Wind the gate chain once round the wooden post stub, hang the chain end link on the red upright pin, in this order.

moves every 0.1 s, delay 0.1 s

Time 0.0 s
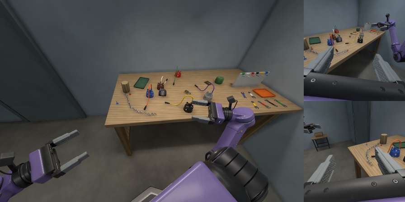C544 R552598336404507528527491596094e564649271 L435595292574507567566513426094e377575174

hold
B503500496
B512500486
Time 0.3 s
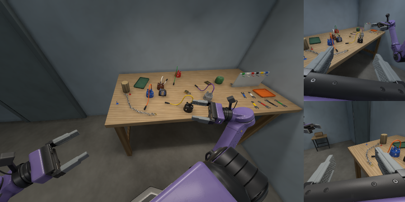C544 R552598336404507528527491596094e564649272 L435595292574507567566513426094e377575175

B525499472
R499501503 B538499457
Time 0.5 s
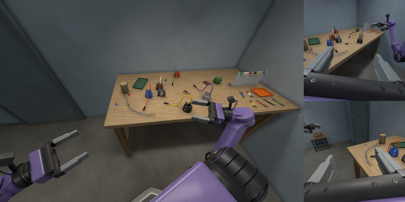C544 R552598337404506528527490596094e564649273 L435595292574507567566513426094e377575176

R499502504 L499502505 B549498445
L500501504 B557497436
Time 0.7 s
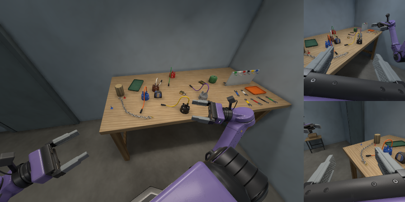C544 R552598336404507528527491596094e565649270 L435595292574507567566513426094e380575169

R501501501 B563496427
B567495424
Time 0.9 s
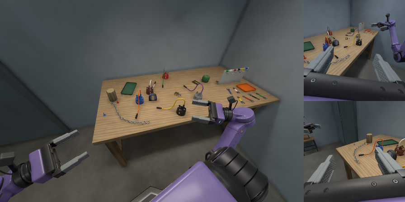C544 R552598336404507528527491596094e565649272 L435595292574507567566513426094e377574175

R502501501 B569495423
B567495426
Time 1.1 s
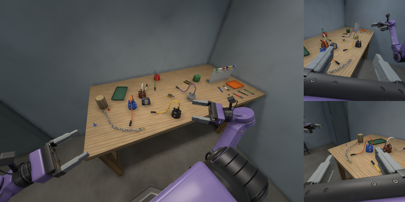C544 R552598336404507528527491596094e565649271 L436595292574507567566513426094e377574175

R501500500 B562496431
B556497438
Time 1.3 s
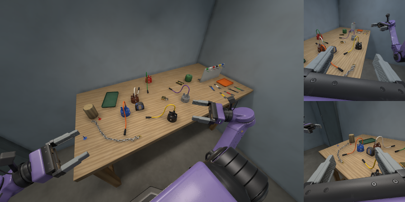C544 R553598336404507528527491596094e565648270 L436595292574507567566512425094e378574174

B547497449
B536498459
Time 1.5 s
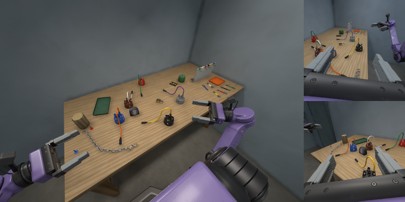C544 R553598336404507528527491596094e565648271 L436595292574507567565513425094e377574174

R500499499 B524499474
B511499490
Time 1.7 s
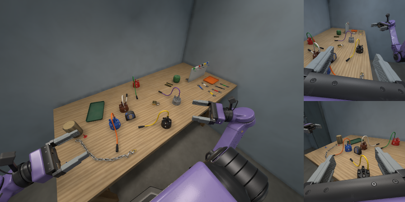C544 R553598336404507528527491596094e565648270 L436595291574507566565512425094e378574174

R499498498 L500499496
L500499496
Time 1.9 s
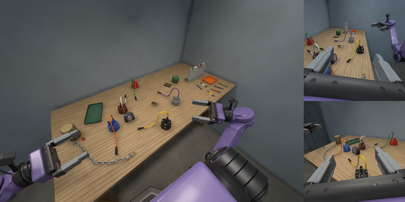C544 R552598336404507528527491596094e564649271 L435595292574507567565513426094e377574175

hold
R500501501
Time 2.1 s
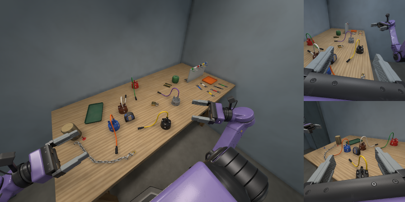C544 R552598336404507528527491596094e564649272 L435595292574507567566513426094e377575175

hold
hold
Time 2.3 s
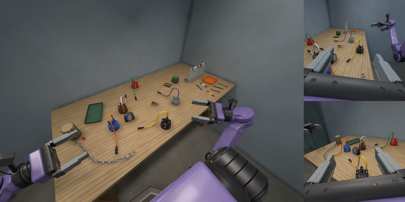C544 R552598336404507528527491596094e564649271 L435595291574507567566513426094e377574174

hold
hold
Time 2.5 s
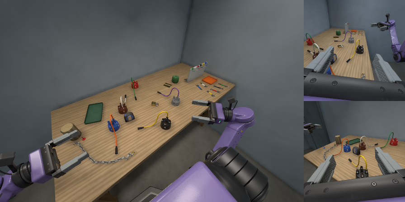C544 R552598336404507528527491596094e564649271 L435595292574507567566513426094e377575175

hold
B500500500
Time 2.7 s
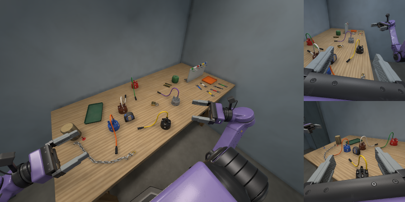C544 R552598336404507528527491596094e564649271 L435595292574507567566513426094e377575174

L499500502500499500500
L498499507500497501500
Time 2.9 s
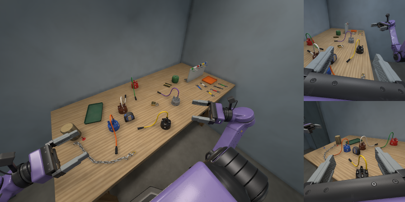C544 R552598336404507528527491596094e564649271 L435595292574507567566513426094e377574174

L495499516501494502500
L492499526501490504500
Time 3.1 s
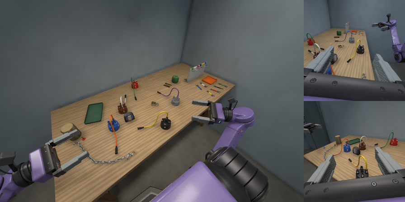C544 R552598336404507528527491596094e564649271 L435595294572508568567513427094e377574176

L489501536501486506500
L488504544499483509500
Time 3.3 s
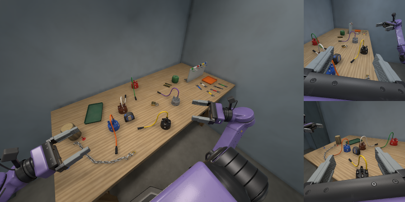C544 R552598336404507528527491596094e564649271 L433595298568509573571516432094e376571179

L488510549497482512500
L492517552494481515500
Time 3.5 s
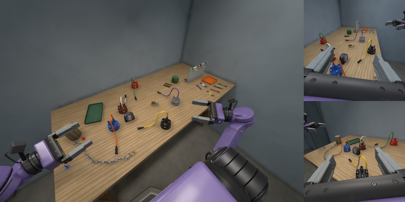C544 R552598336404507528527491596094e564649271 L431596306560513579577519439094e375569184

L499526550490482517500
L509535545485485519500e497491558
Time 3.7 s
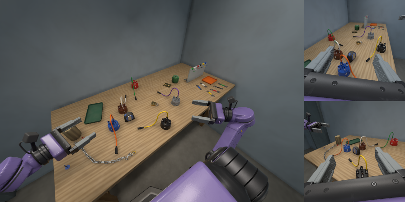C544 R552598336404507528527491596094e564649271 L430599314550521584580524446094e374567192

L520543535480489520500e501496563
L533550522475496521500e503503563
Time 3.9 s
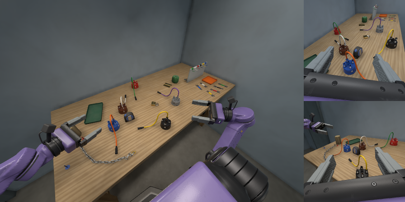C544 R552598336404507528527491596094e564649271 L432605321541533585582527450094e373565202

L546554506470503520500e507511564
L556552491468510518500e510514561
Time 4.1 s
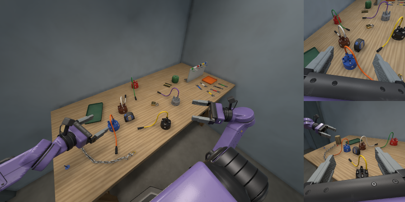C544 R552598336404507528527491596094e564649271 L438614324536550579579529446094e374566212

L564547476467515515500e514518559
L566538466469520511500e515519551
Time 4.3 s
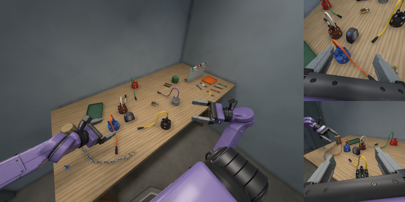C544 R552598336404507528527491596094e564649271 L448622321535566566573525436094e376569221

L564528459471522508500e516518545
L557519457475522505500e516520538
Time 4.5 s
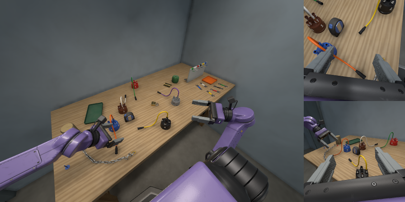C544 R552598336404507528527491596094e564649272 L458627315538578550564517425094e378572229

L548510460479520502500e514517530
L536505467484516500500e511514522
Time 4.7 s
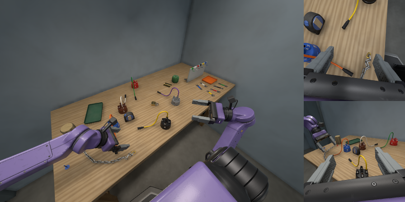C544 R552598336404507528527491596094e564649271 L467630309541584535554508416094e381575234

L523502478490511500500
hold
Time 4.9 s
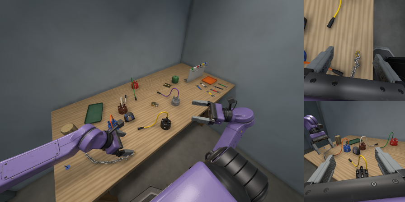C544 R552599336404507528527491596094e564649271 L472631304544586525548502412094e382577237

L505500496498503500500
L501500499
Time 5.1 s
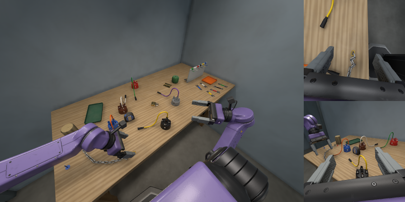C544 R552599336404507528527491596094e564649271 L473630303544587523546500411094e383577238

hold
hold
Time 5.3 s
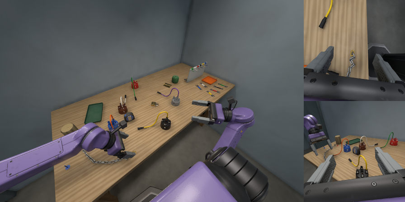C544 R552599336404507528527491596094e564649271 L473630303544587522545500411094e383577238

L500501500500500500486
L502507501
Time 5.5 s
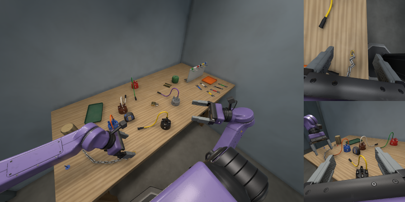C544 R552599336404507528527491596094e564649271 L473631303544587522545500411080e383577238

L504516502500500500471
L508528504
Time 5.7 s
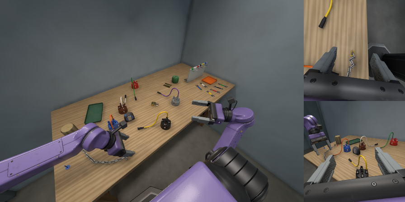C544 R552599336404507528527491596094e564649271 L473632303544587522545500411051e383578239

L510537505500500499491
L510542505
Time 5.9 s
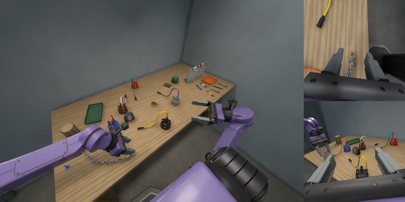C544 R552599336404507528527491596094e564649271 L475639304545587522545499411042e384580240

L509540504
L506533503
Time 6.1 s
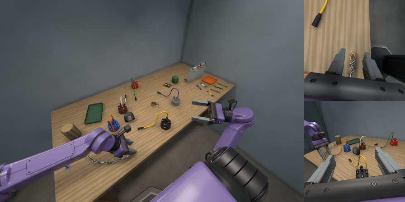C544 R552599336404507528527491596094e564649271 L476644305545586522545499411042e386584242

L504524502
L502514501
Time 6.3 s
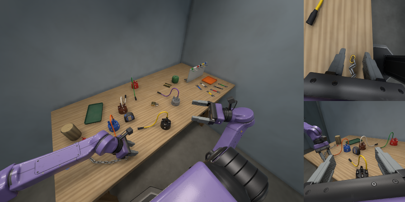C544 R552599336404507528527491596094e564649271 L477650306545586522545499411042e387586243

L501507500
hold
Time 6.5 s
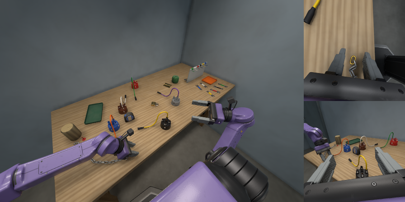C544 R552599336404507528527491596094e564649271 L477651306545586522545499411042e387587243

hold
hold
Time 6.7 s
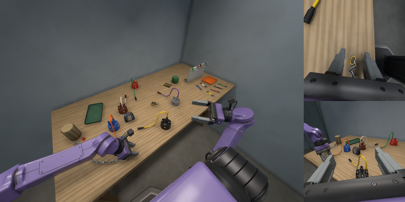C544 R552599336404507528527491596094e564649271 L477651306545586522545500411042e387587243

hold
L500502500500499501500
L499505500
L499507500501498501500
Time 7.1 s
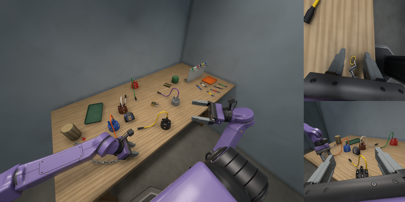C544 R552599336404507528527491596094e564649271 L477651306545587523545500411042e387587243

L499508500
L500507499
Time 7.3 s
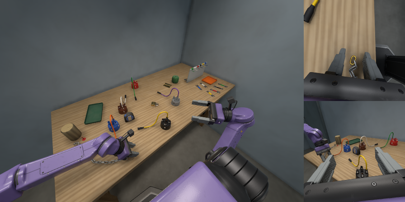C544 R552599336404507528527491596094e564649271 L477652306544587523546500411042e387588243

L500507499500499500500
L500507500
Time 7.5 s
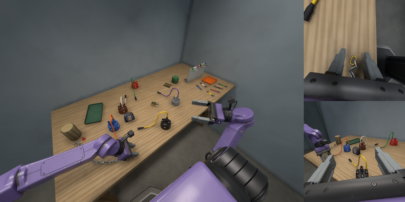C544 R552599336404507528527491596094e564649271 L477653305544587524547501412042e387588243

L500506500
L500505500
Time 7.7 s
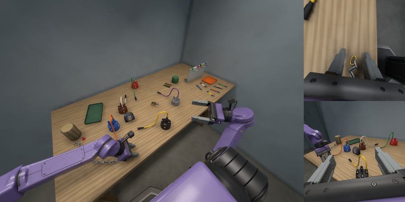C544 R552599336404507528527491596094e564649271 L477655305544587524547501412042e387589243

L500504500
L500503500
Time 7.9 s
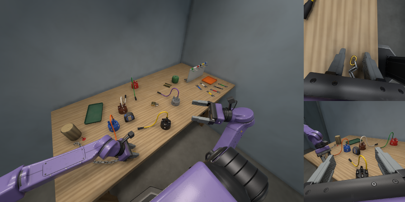C544 R552599336404507528527491596094e564649271 L477655305544587524547500412042e387589243

L500503500
L500500500
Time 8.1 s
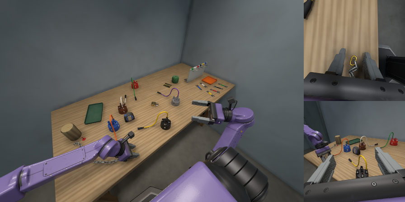C544 R552599336404507528527491596094e564649271 L477656306544587524547500412042e387589243

hold
hold
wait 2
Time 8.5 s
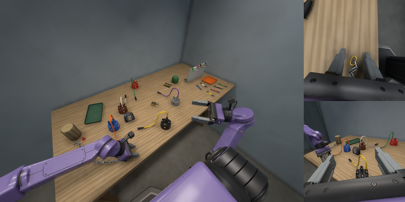C544 R552599336404507528527491596094e564649271 L477656305544587524547500412042e387589243

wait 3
L499500500500500500460
L499500500500500500460
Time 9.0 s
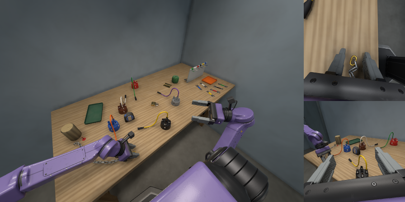C544 R552599336404507528527491596094e564649271 L477656305544587524547500412040e387589243

L499500500500500500475
hold
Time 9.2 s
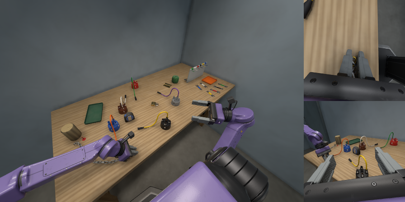C544 R552599336404507528527491596094e564649271 L477656305544587524547500412014e387589243

L500498500
L499492498500498500500
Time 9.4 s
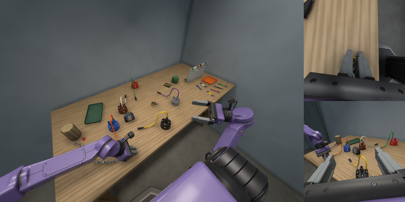C544 R552599336404507528527491596094e564649271 L477656305544587524547500412014e387589243

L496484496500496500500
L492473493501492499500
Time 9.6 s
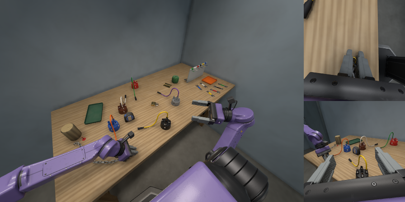C544 R552599336404507528527491596094e564649271 L477654305544587524548500412014e387588243

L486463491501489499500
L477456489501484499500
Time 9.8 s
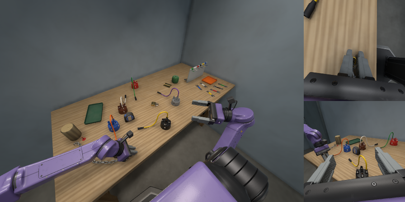C544 R552599336404507528527491596094e564649271 L476650304543586527552501414014e385586240

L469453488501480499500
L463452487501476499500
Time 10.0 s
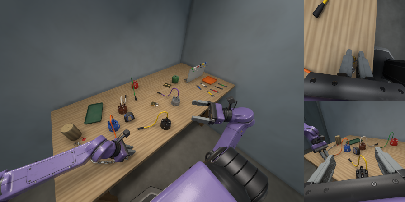C544 R552599336404507528527491596094e564649271 L472643302541586531559501419006e381582235

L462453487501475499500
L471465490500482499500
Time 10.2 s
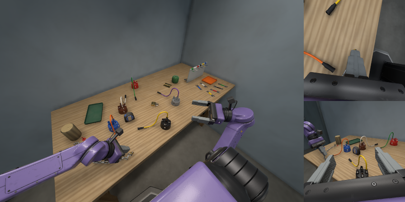C544 R552599336404507528527491596094e564649271 L466635300537585537569501428000e378578228

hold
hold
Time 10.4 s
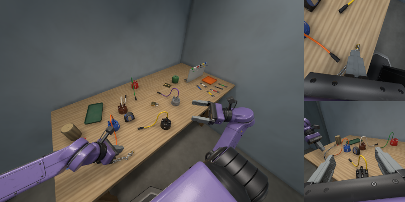C544 R552599336404507528527491596094e564649271 L461630299533585541576501436000e376576225

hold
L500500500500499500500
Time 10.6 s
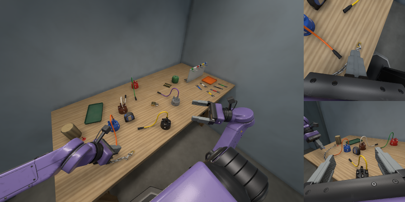C544 R552599336404507528527491596094e564649271 L460629299533585541577501437000e376576224

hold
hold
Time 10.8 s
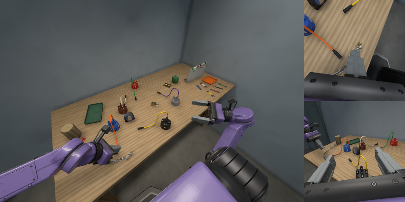C544 R552599336404507528527491596094e564649271 L460629299533585541578500437000e376576224

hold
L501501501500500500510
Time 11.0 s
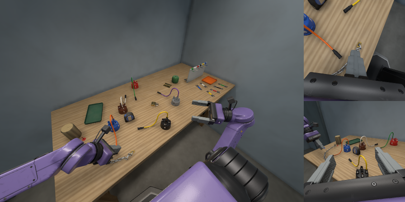C544 R552599336404507528527491596094e564649271 L460629299533585541578501437000e376576224

L504505502500502500509
L510510505499505500514
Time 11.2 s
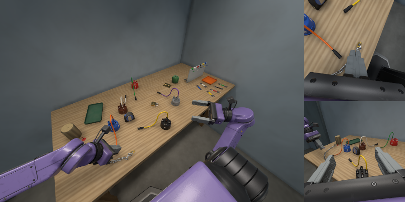C544 R552599336404507528527491596094e564649271 L461629299533585541578501437008e376576224

L519520510499510501500
L526528514499513501523
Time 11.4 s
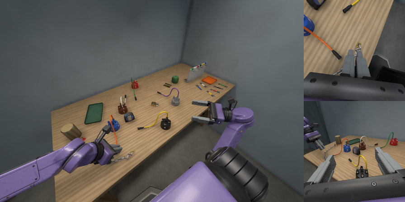C544 R552599336404507528527491596094e564649271 L462630299534585540576500435024e378577228

L531535517499515501500
L531538517499515501503
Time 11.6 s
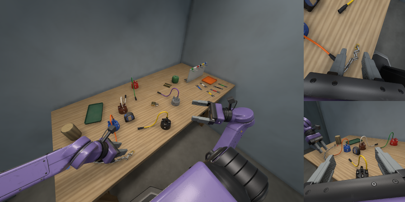C544 R552599336404507528527491596094e564649271 L466635302536586537571500430039e380579233

L525538514499511501500
L519536510499508500500
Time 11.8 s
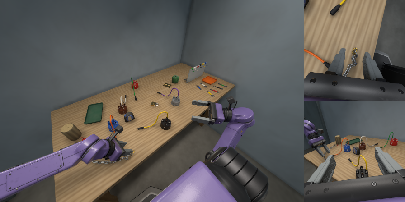C544 R552599336404507528527491596094e564649271 L471641305538586533565500424042e383582239

L511529506
L506522503
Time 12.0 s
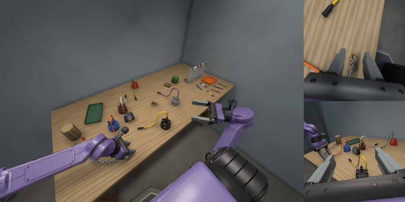C544 R552599336404507528527491596094e564649271 L474647306539587531562500421042e385584242

L503513502
hold
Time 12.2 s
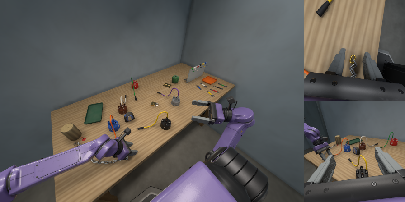C544 R552599336404507528527491596094e564649271 L475650307540587530561499421042e386586242

hold
hold
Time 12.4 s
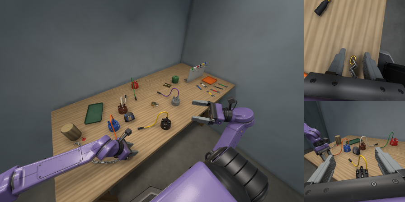C544 R552599336404507528527491596094e564649271 L475651307540587530561500421042e386586242

hold
L500501500500499500500
L500503500500498501500
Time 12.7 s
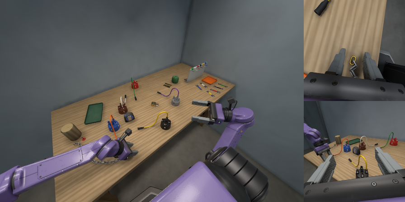C544 R552599336404507528527491596094e564649271 L475651307540586530561500421042e386586242

L500505500500497501500
L500507500500497501500
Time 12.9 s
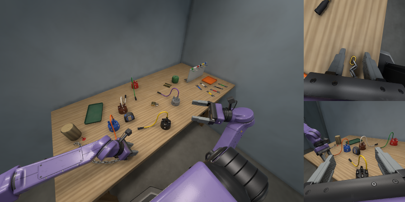C544 R552599336404507528527491596094e564649271 L475652307539587531562500422042e387586243

L500508500501497500500
L500508500
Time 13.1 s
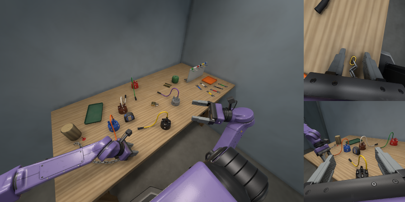C544 R552599336404507528527491596094e564649271 L475653307538587532564500423042e387587243

L500507500
L500505500
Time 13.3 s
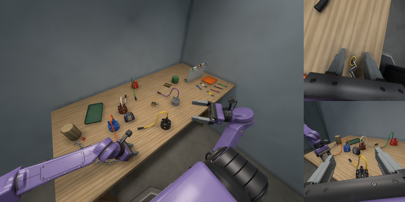C544 R552599336404507528527491596094e564649271 L475655307538587532564500423042e387588243

L500504500
L500503500
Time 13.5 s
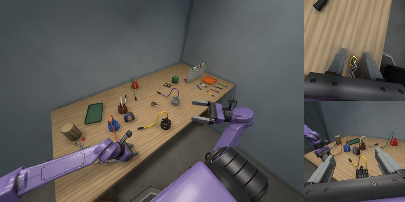C544 R552599336404507528527491596094e564649271 L475655307538586533564501423042e387588243

L500503500
L500504500
L500500500
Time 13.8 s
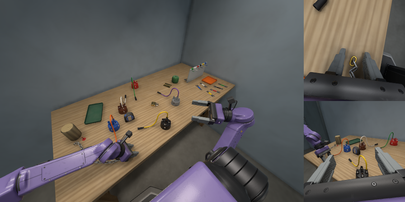C544 R552599336404507528527491596094e564649271 L475656307538586533564501423042e387588243

hold
hold
hold
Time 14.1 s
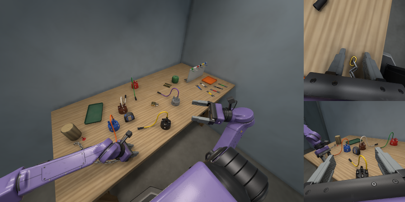C544 R552599336404507528527491596094e564649271 L475656307538586533564500423042e387588243

hold
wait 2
L500500500500500500460
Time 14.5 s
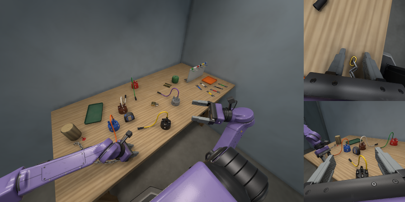C544 R552599336404507528527491596094e564649271 L475656307538586533564501423042e387588243

L500500500500500500460
L499500500500500500466
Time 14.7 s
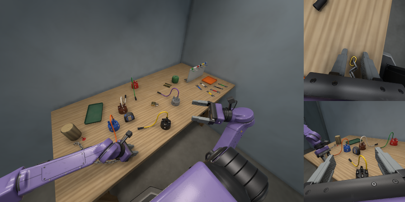C544 R552599336404507528527491596094e564649271 L475656307538586533564501423014e387588243

hold
hold
L500500500
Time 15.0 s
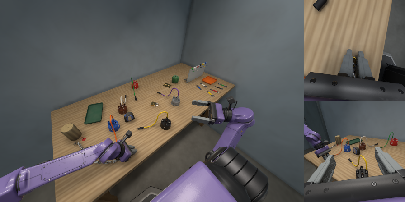C544 R552599336404507528527491596094e564649271 L475655307538586533564501423013e387588243

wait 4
L500496498500499500500
L499490496500498500500
L495479493500495500500
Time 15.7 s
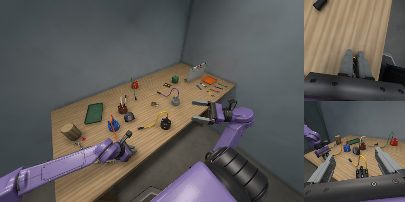C544 R552599336404507528527491596094e564649271 L475655307538587533565501424013e387588242

L491468490500492499500
L483458487500487499500
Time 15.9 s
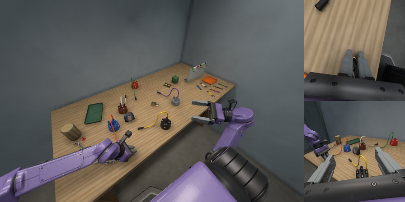C544 R552599336404507528527491596094e564649271 L475652306537586534567501425013e385586241

L474452486501483499500
L464447485501479499500
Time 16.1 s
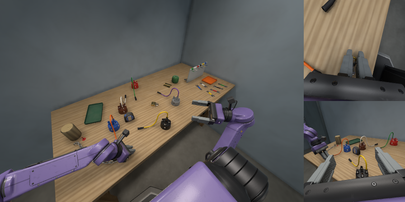C544 R552599336404507528527491596094e564649271 L472645304535586537572500430013e382582237

L457445484501476499500
L452444485501475499500
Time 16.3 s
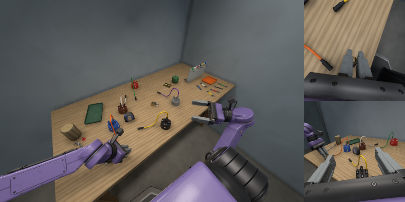C544 R552599336404507528527491596094e564649271 L466637301531585541579500439013e379578230

L449444486501476500500
L446445489501477500500
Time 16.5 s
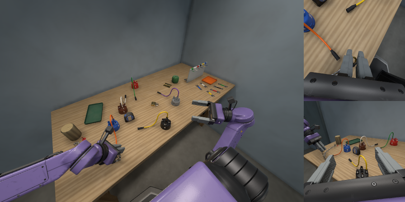C544 R552599336404507528527491596094e564649271 L459628299526585546587500451013e376573222

L444445491501478500500
L443446493501479500500e494485453
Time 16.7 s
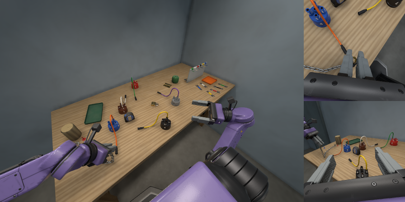C544 R552599336404507528527491596094e564649271 L450619297520584550592500462013e374570214

L443446494501480500500e496488456
L443446499501480500500e499488465
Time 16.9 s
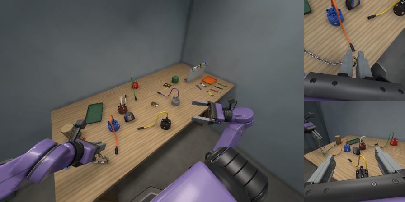C544 R552599336404507528527491596094e564649271 L441610296515584552596500473013e373568207

L444446505501480500500e501487476
L445446513501480500500
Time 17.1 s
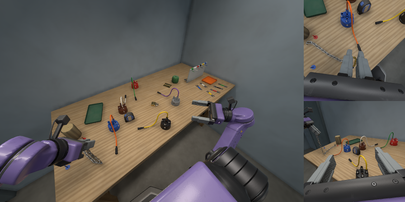C544 R552599336404507528527491596094e564649271 L432602296509584554599500483013e373566202

L446447520501480500500
L446447525501480500500
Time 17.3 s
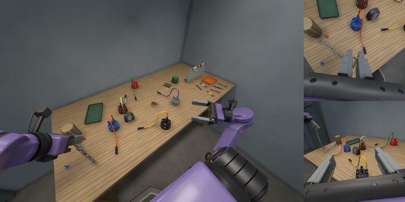C544 R552599336404507528527491596094e564649271 L424594298503583555600500494013e374564201

L446447527502480500500
L446447527502480500500
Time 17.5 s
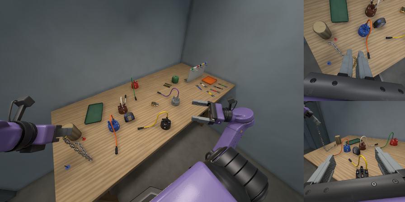C544 R552599336404507528527491596094e564649271 L415586302497583555600500505013e374561202

L447447527502481501500
L447447527502481501500
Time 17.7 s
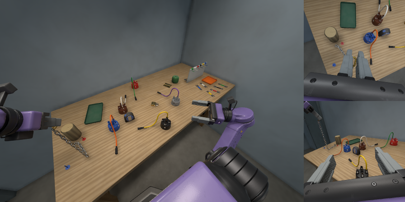C544 R552599336404507528527491596094e564649271 L407577306492583556599500515013e375557205

L447447527502480501500
L449449525502481501500
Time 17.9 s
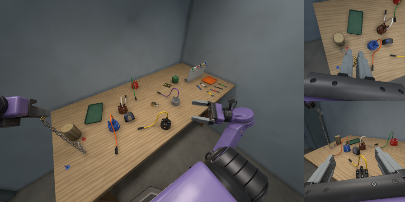C544 R552599336404507528527491596094e564649271 L398569310486582555597500525013e377553209

L453452523502482501500
L462461518501486501500
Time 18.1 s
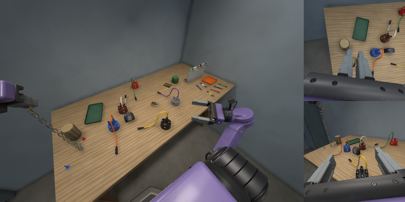C544 R552599336404507528527491596094e564649271 L390561314480582554594500535013e379549212

L473472513501490501500
L484484507501494501500
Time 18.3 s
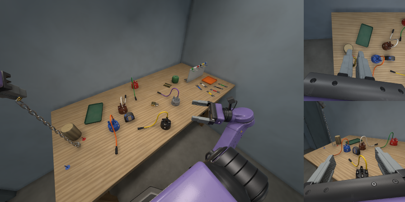C544 R552599336404507528527491596094e564649271 L383554318475582552590500544013e381546215

hold
L497496501
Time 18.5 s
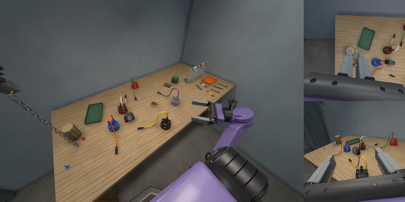C544 R552599336404507528527491596094e564649271 L381552319473581552589500546013e382545216

hold
hold
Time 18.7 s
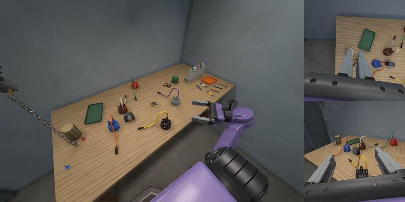C544 R552599336404507528527491596094e564649271 L381552319473581552589500546013e382545216

hold
hold
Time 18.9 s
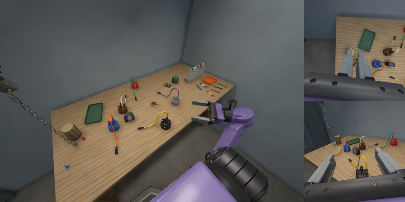C544 R552599336404507528527491596094e564649271 L381552319473581552589500546013e382545216

hold
L501500505
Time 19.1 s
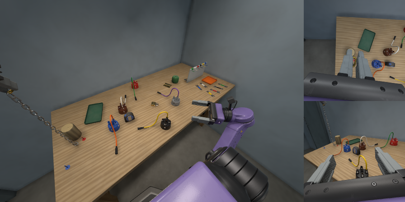C544 R552599336404507528527491596094e564649271 L381552319473581552589500546013e382545216

L503500513
L507501526500499500500
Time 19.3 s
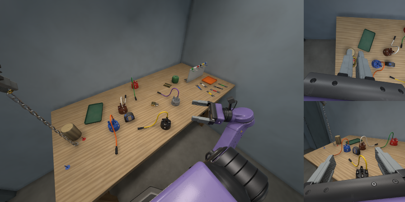C544 R552599336404507528527491596094e564649271 L381552320473581552589500546013e382545218

L510503538500497500500
L513508547500495500500
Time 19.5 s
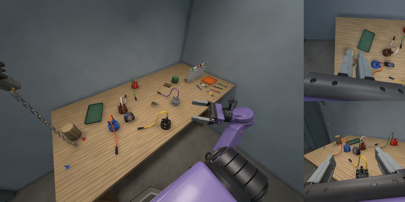C544 R552599336404507528527491596094e564649271 L382552324473581552589500546013e385544222

L513514551500494501500
L508521551500494501500
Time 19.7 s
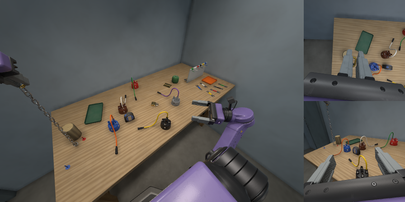C544 R552599336404507528527491596094e564649271 L384553331472581551587500549013e388543229

L500528548501494501500
L488534542501494500500
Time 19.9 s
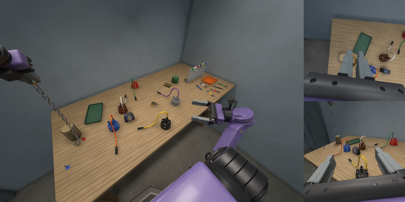C544 R552599336404507528527491596094e564649271 L386556339470581549586501552013e391544236

L477538535501494500500
L467540524501495500500
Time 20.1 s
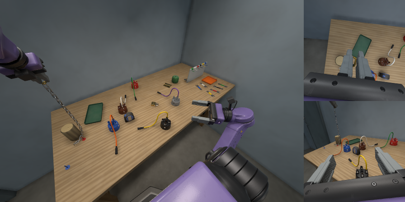C544 R552599336404507528527491596094e564649271 L384562346468581549584500554013e394547242

L460541515501495501500
L457542504501495501500e488527501
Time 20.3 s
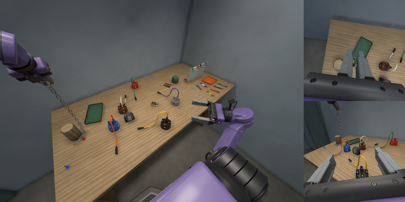C544 R552599336404507528527491596094e564649271 L379568350467581548582500557013e394550244

L455543495500495501500
L458543486500495500500
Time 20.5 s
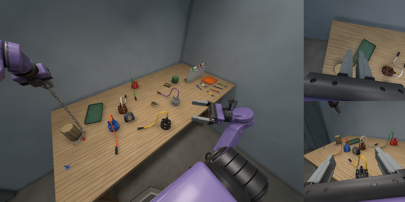C544 R552599336404507528527491596094e564649271 L372575351465581547581500559013e391554244

L460543479500495500500
L466543472500495500500
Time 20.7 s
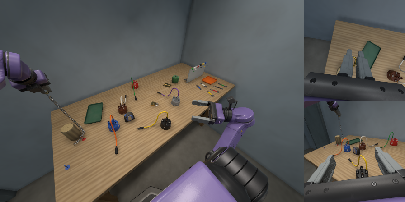C544 R552599336404507528527491596094e564649271 L365582349464581546579500561013e388558241

L471543466500496500500
L478543461500496500500
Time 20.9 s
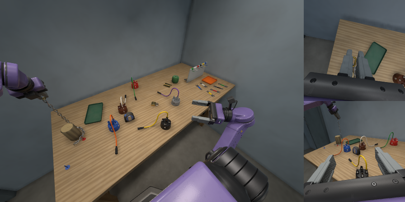C544 R552599336404507528527491596094e564649271 L360589345462581545577500563013e384561236

L485543458499495499500
L492543456499495499500
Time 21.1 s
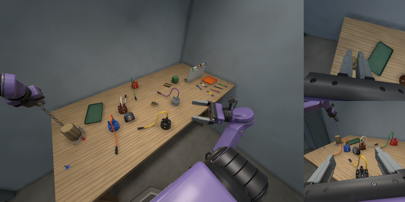C544 R552598336404507528527491596094e564649271 L356597337461581545576500565013e380564229

L499542455498495498500
L506542454498495498500
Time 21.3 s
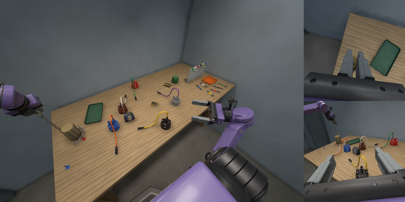C544 R552598336404507528527491596094e564649271 L355602332460581543574500567013e377567222

L512541455498496498500
L519541458497496498500
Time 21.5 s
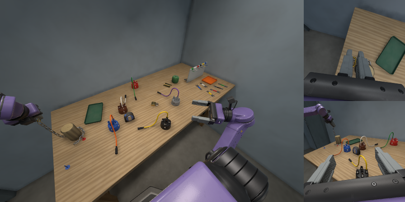C544 R552598336404507528527491596094e564649271 L356609324460582542572500569013e375569216

L525541461497496498500
L532541466497496497500
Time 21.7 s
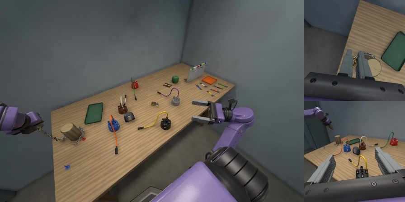C544 R552598336404507528527491596094e564649271 L359615318460582540571500570013e374571211

L537541471497496497500
L541540477498496497500
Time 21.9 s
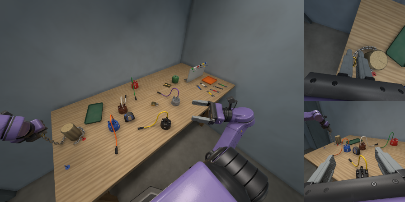C544 R552598336404507528527491596094e564649271 L364622312460584538569500572013e373572208

L544538482498496498500e499513500
L547537489498497498500
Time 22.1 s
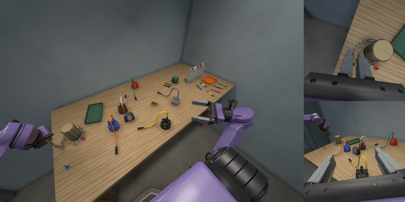C544 R552598336404507528527491596094e564649271 L370628309461584536568500574013e373574207

L549535497498498498500
L550532507
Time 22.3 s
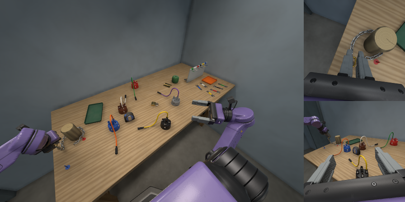C544 R552599336404507528527491596094e564649271 L377634307461585535566500575013e373576210

L549529516498499498500
L542523525
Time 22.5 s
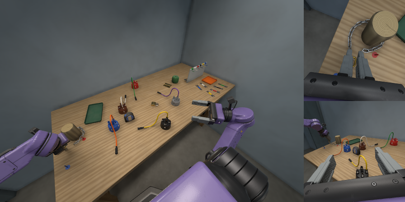C544 R552599336404507528527491596094e564649271 L385640308461586534566500575013e374578215

L532518530
L517512532
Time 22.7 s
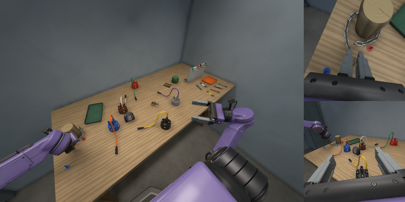C544 R552599336404507528527491596094e564649271 L392643312462587532565501576013e376579223

L504508529
L496504523
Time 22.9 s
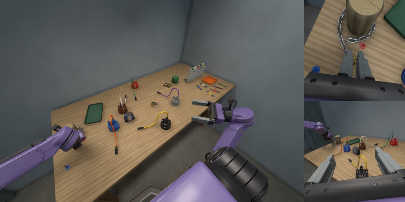C544 R552599336404507528527491596094e564649271 L395646317462587532565501576013e378580227

L494501516
L495500509
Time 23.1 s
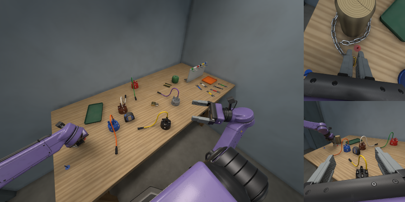C544 R552599336404507528527491596094e564649271 L394646321462587532565501576013e379580230

hold
hold
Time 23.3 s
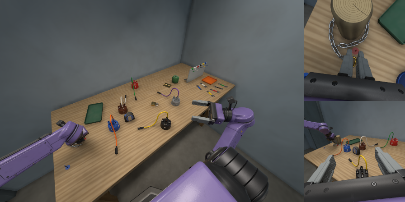C544 R552599336404507528527491596094e564649271 L393646322462587532566500576013e379580230

hold
hold
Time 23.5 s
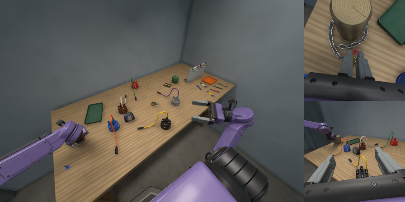C544 R552599336404507528527491596094e564649271 L393646322462587533566500575013e379580230

L496501504
L493501508
L490503512500501500500
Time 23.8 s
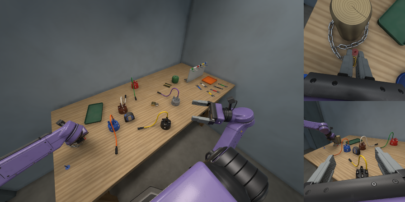C544 R552599336404507528527491596094e564649271 L393646323462587533566500575013e379580231

L490505512
L493508509
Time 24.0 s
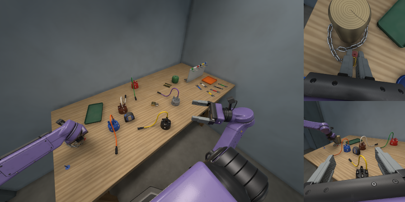C544 R552599336404507528527491596094e564649271 L391647325462587532566500575013e379581232

L496510505501499500500
L497512502501493500500
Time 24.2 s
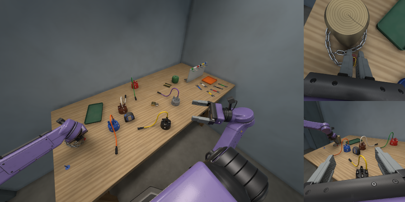C544 R552599336404507528527491596094e564649271 L390648326463587533566500575013e380582232

L497514500501487500500
L496514500500484500500
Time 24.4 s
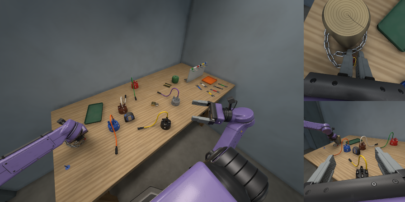C544 R552599336404507528527491596094e564649271 L389650327461587532564500577013e381583234

L496511501500485500500
L497507501
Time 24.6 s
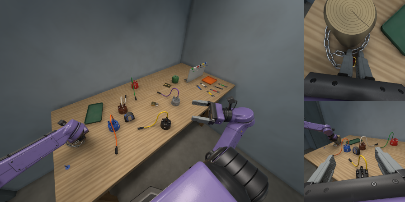C544 R552599336404507528527491596094e564649271 L389652327459587528556500583013e382584236

hold
hold
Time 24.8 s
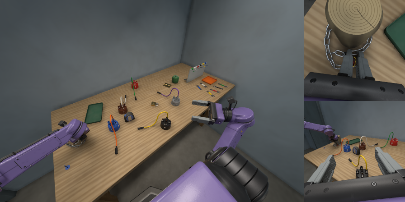C544 R552599336404507528527491596094e564649271 L388653327457587526551500586013e382584237

hold
hold
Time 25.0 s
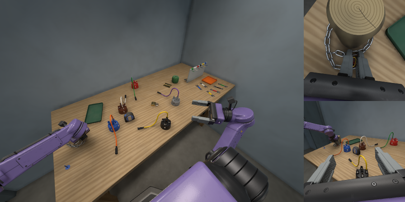C544 R552599336404507528527491596094e564649271 L388654327457587526551500586013e382584237

L500500500500500500511
hold
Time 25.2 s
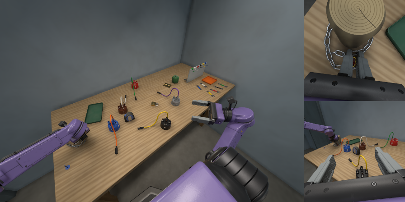C544 R552599336404507528527491596094e564649271 L388654327457587526551500586025e382584237

hold
hold
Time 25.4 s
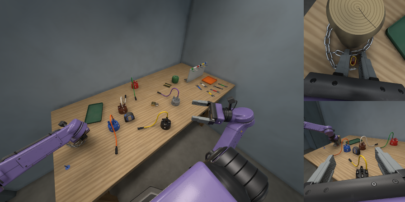C544 R552599336404507528527491596094e564649271 L388654327457587526551500586024e382584237

L500499500
L500495500
L500489500500500500503
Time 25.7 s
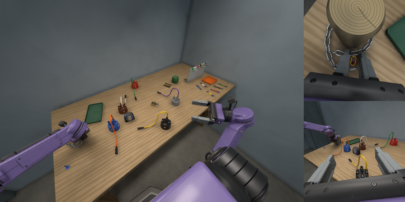C544 R552599336404507528527491596094e564649271 L388654327457587526551500586024e382584237

L500478500
L502467499500500500513
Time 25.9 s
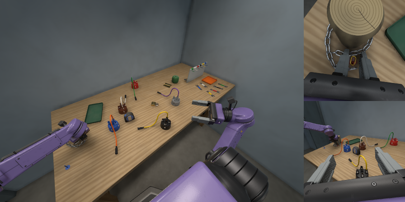C544 R552599336404507528527491596094e564649271 L388651327457587526551500586027e382583237

L507456496e497480497
L513448492500500500525e497476495
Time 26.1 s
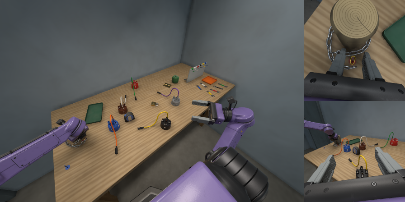C544 R552599336404507528527491596094e564649271 L388647327457587526551500586040e382580236

L521443488e497474494
L528440484500500500521
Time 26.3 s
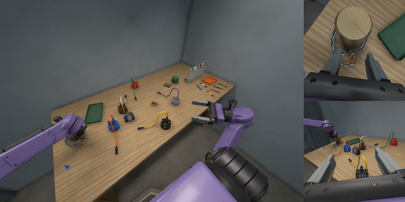C544 R552599336404507528527491596094e564649271 L391638326457586526551499586065e381576235

L531441482
L530445482499499500507
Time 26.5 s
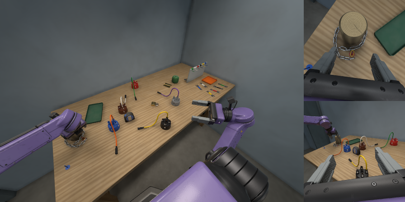C544 R552599336404507528527491596094e564649270 L395629323457586526551499586087e381571234

L525456485
L518468490
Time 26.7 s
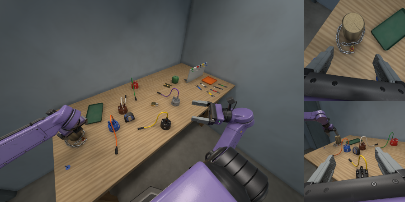C544 R552599336404507528527491596094e564649270 L400621320457586526551499586094e381567233

L510482494
hold
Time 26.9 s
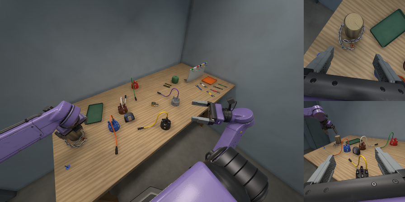C544 R552599336404507528527491596094e564649270 L402616319457587526551500586094e381564233

hold
hold
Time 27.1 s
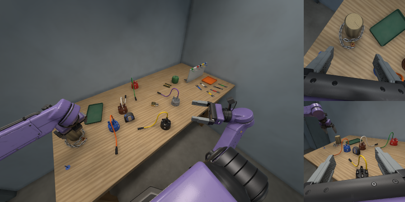C544 R552599336404507528527491596094e564649270 L403614318457587525550500586094e382564233

L501500500
hold
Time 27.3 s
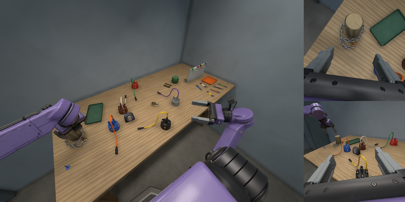C544 R552599336404507528527491596094e564649270 L403614318457587525550500586094e382564233

hold
hold
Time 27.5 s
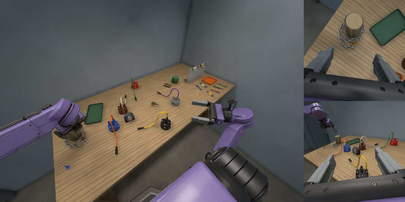C544 R552599336404507528527491596094e564649270 L403614318457587525550500586094e382564233

hold
hold
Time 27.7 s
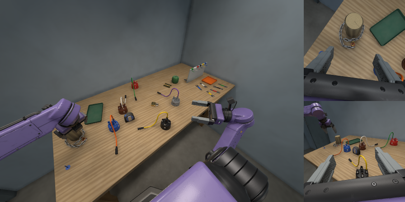C544 R552599336404507528527491596094e564649270 L403614318457587525550500586094e382564233

hold
hold
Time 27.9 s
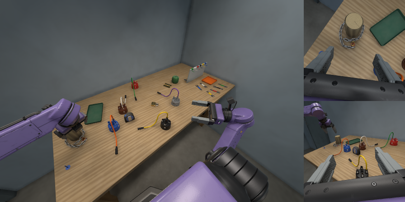C544 R552599336404507528527491596094e564649270 L403614318457587525550500586094e382564233

hold
hold
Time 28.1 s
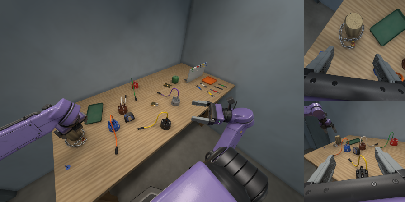C544 R552599336404507528527491596094e564649270 L403614318457587525550500586094e382564233

done
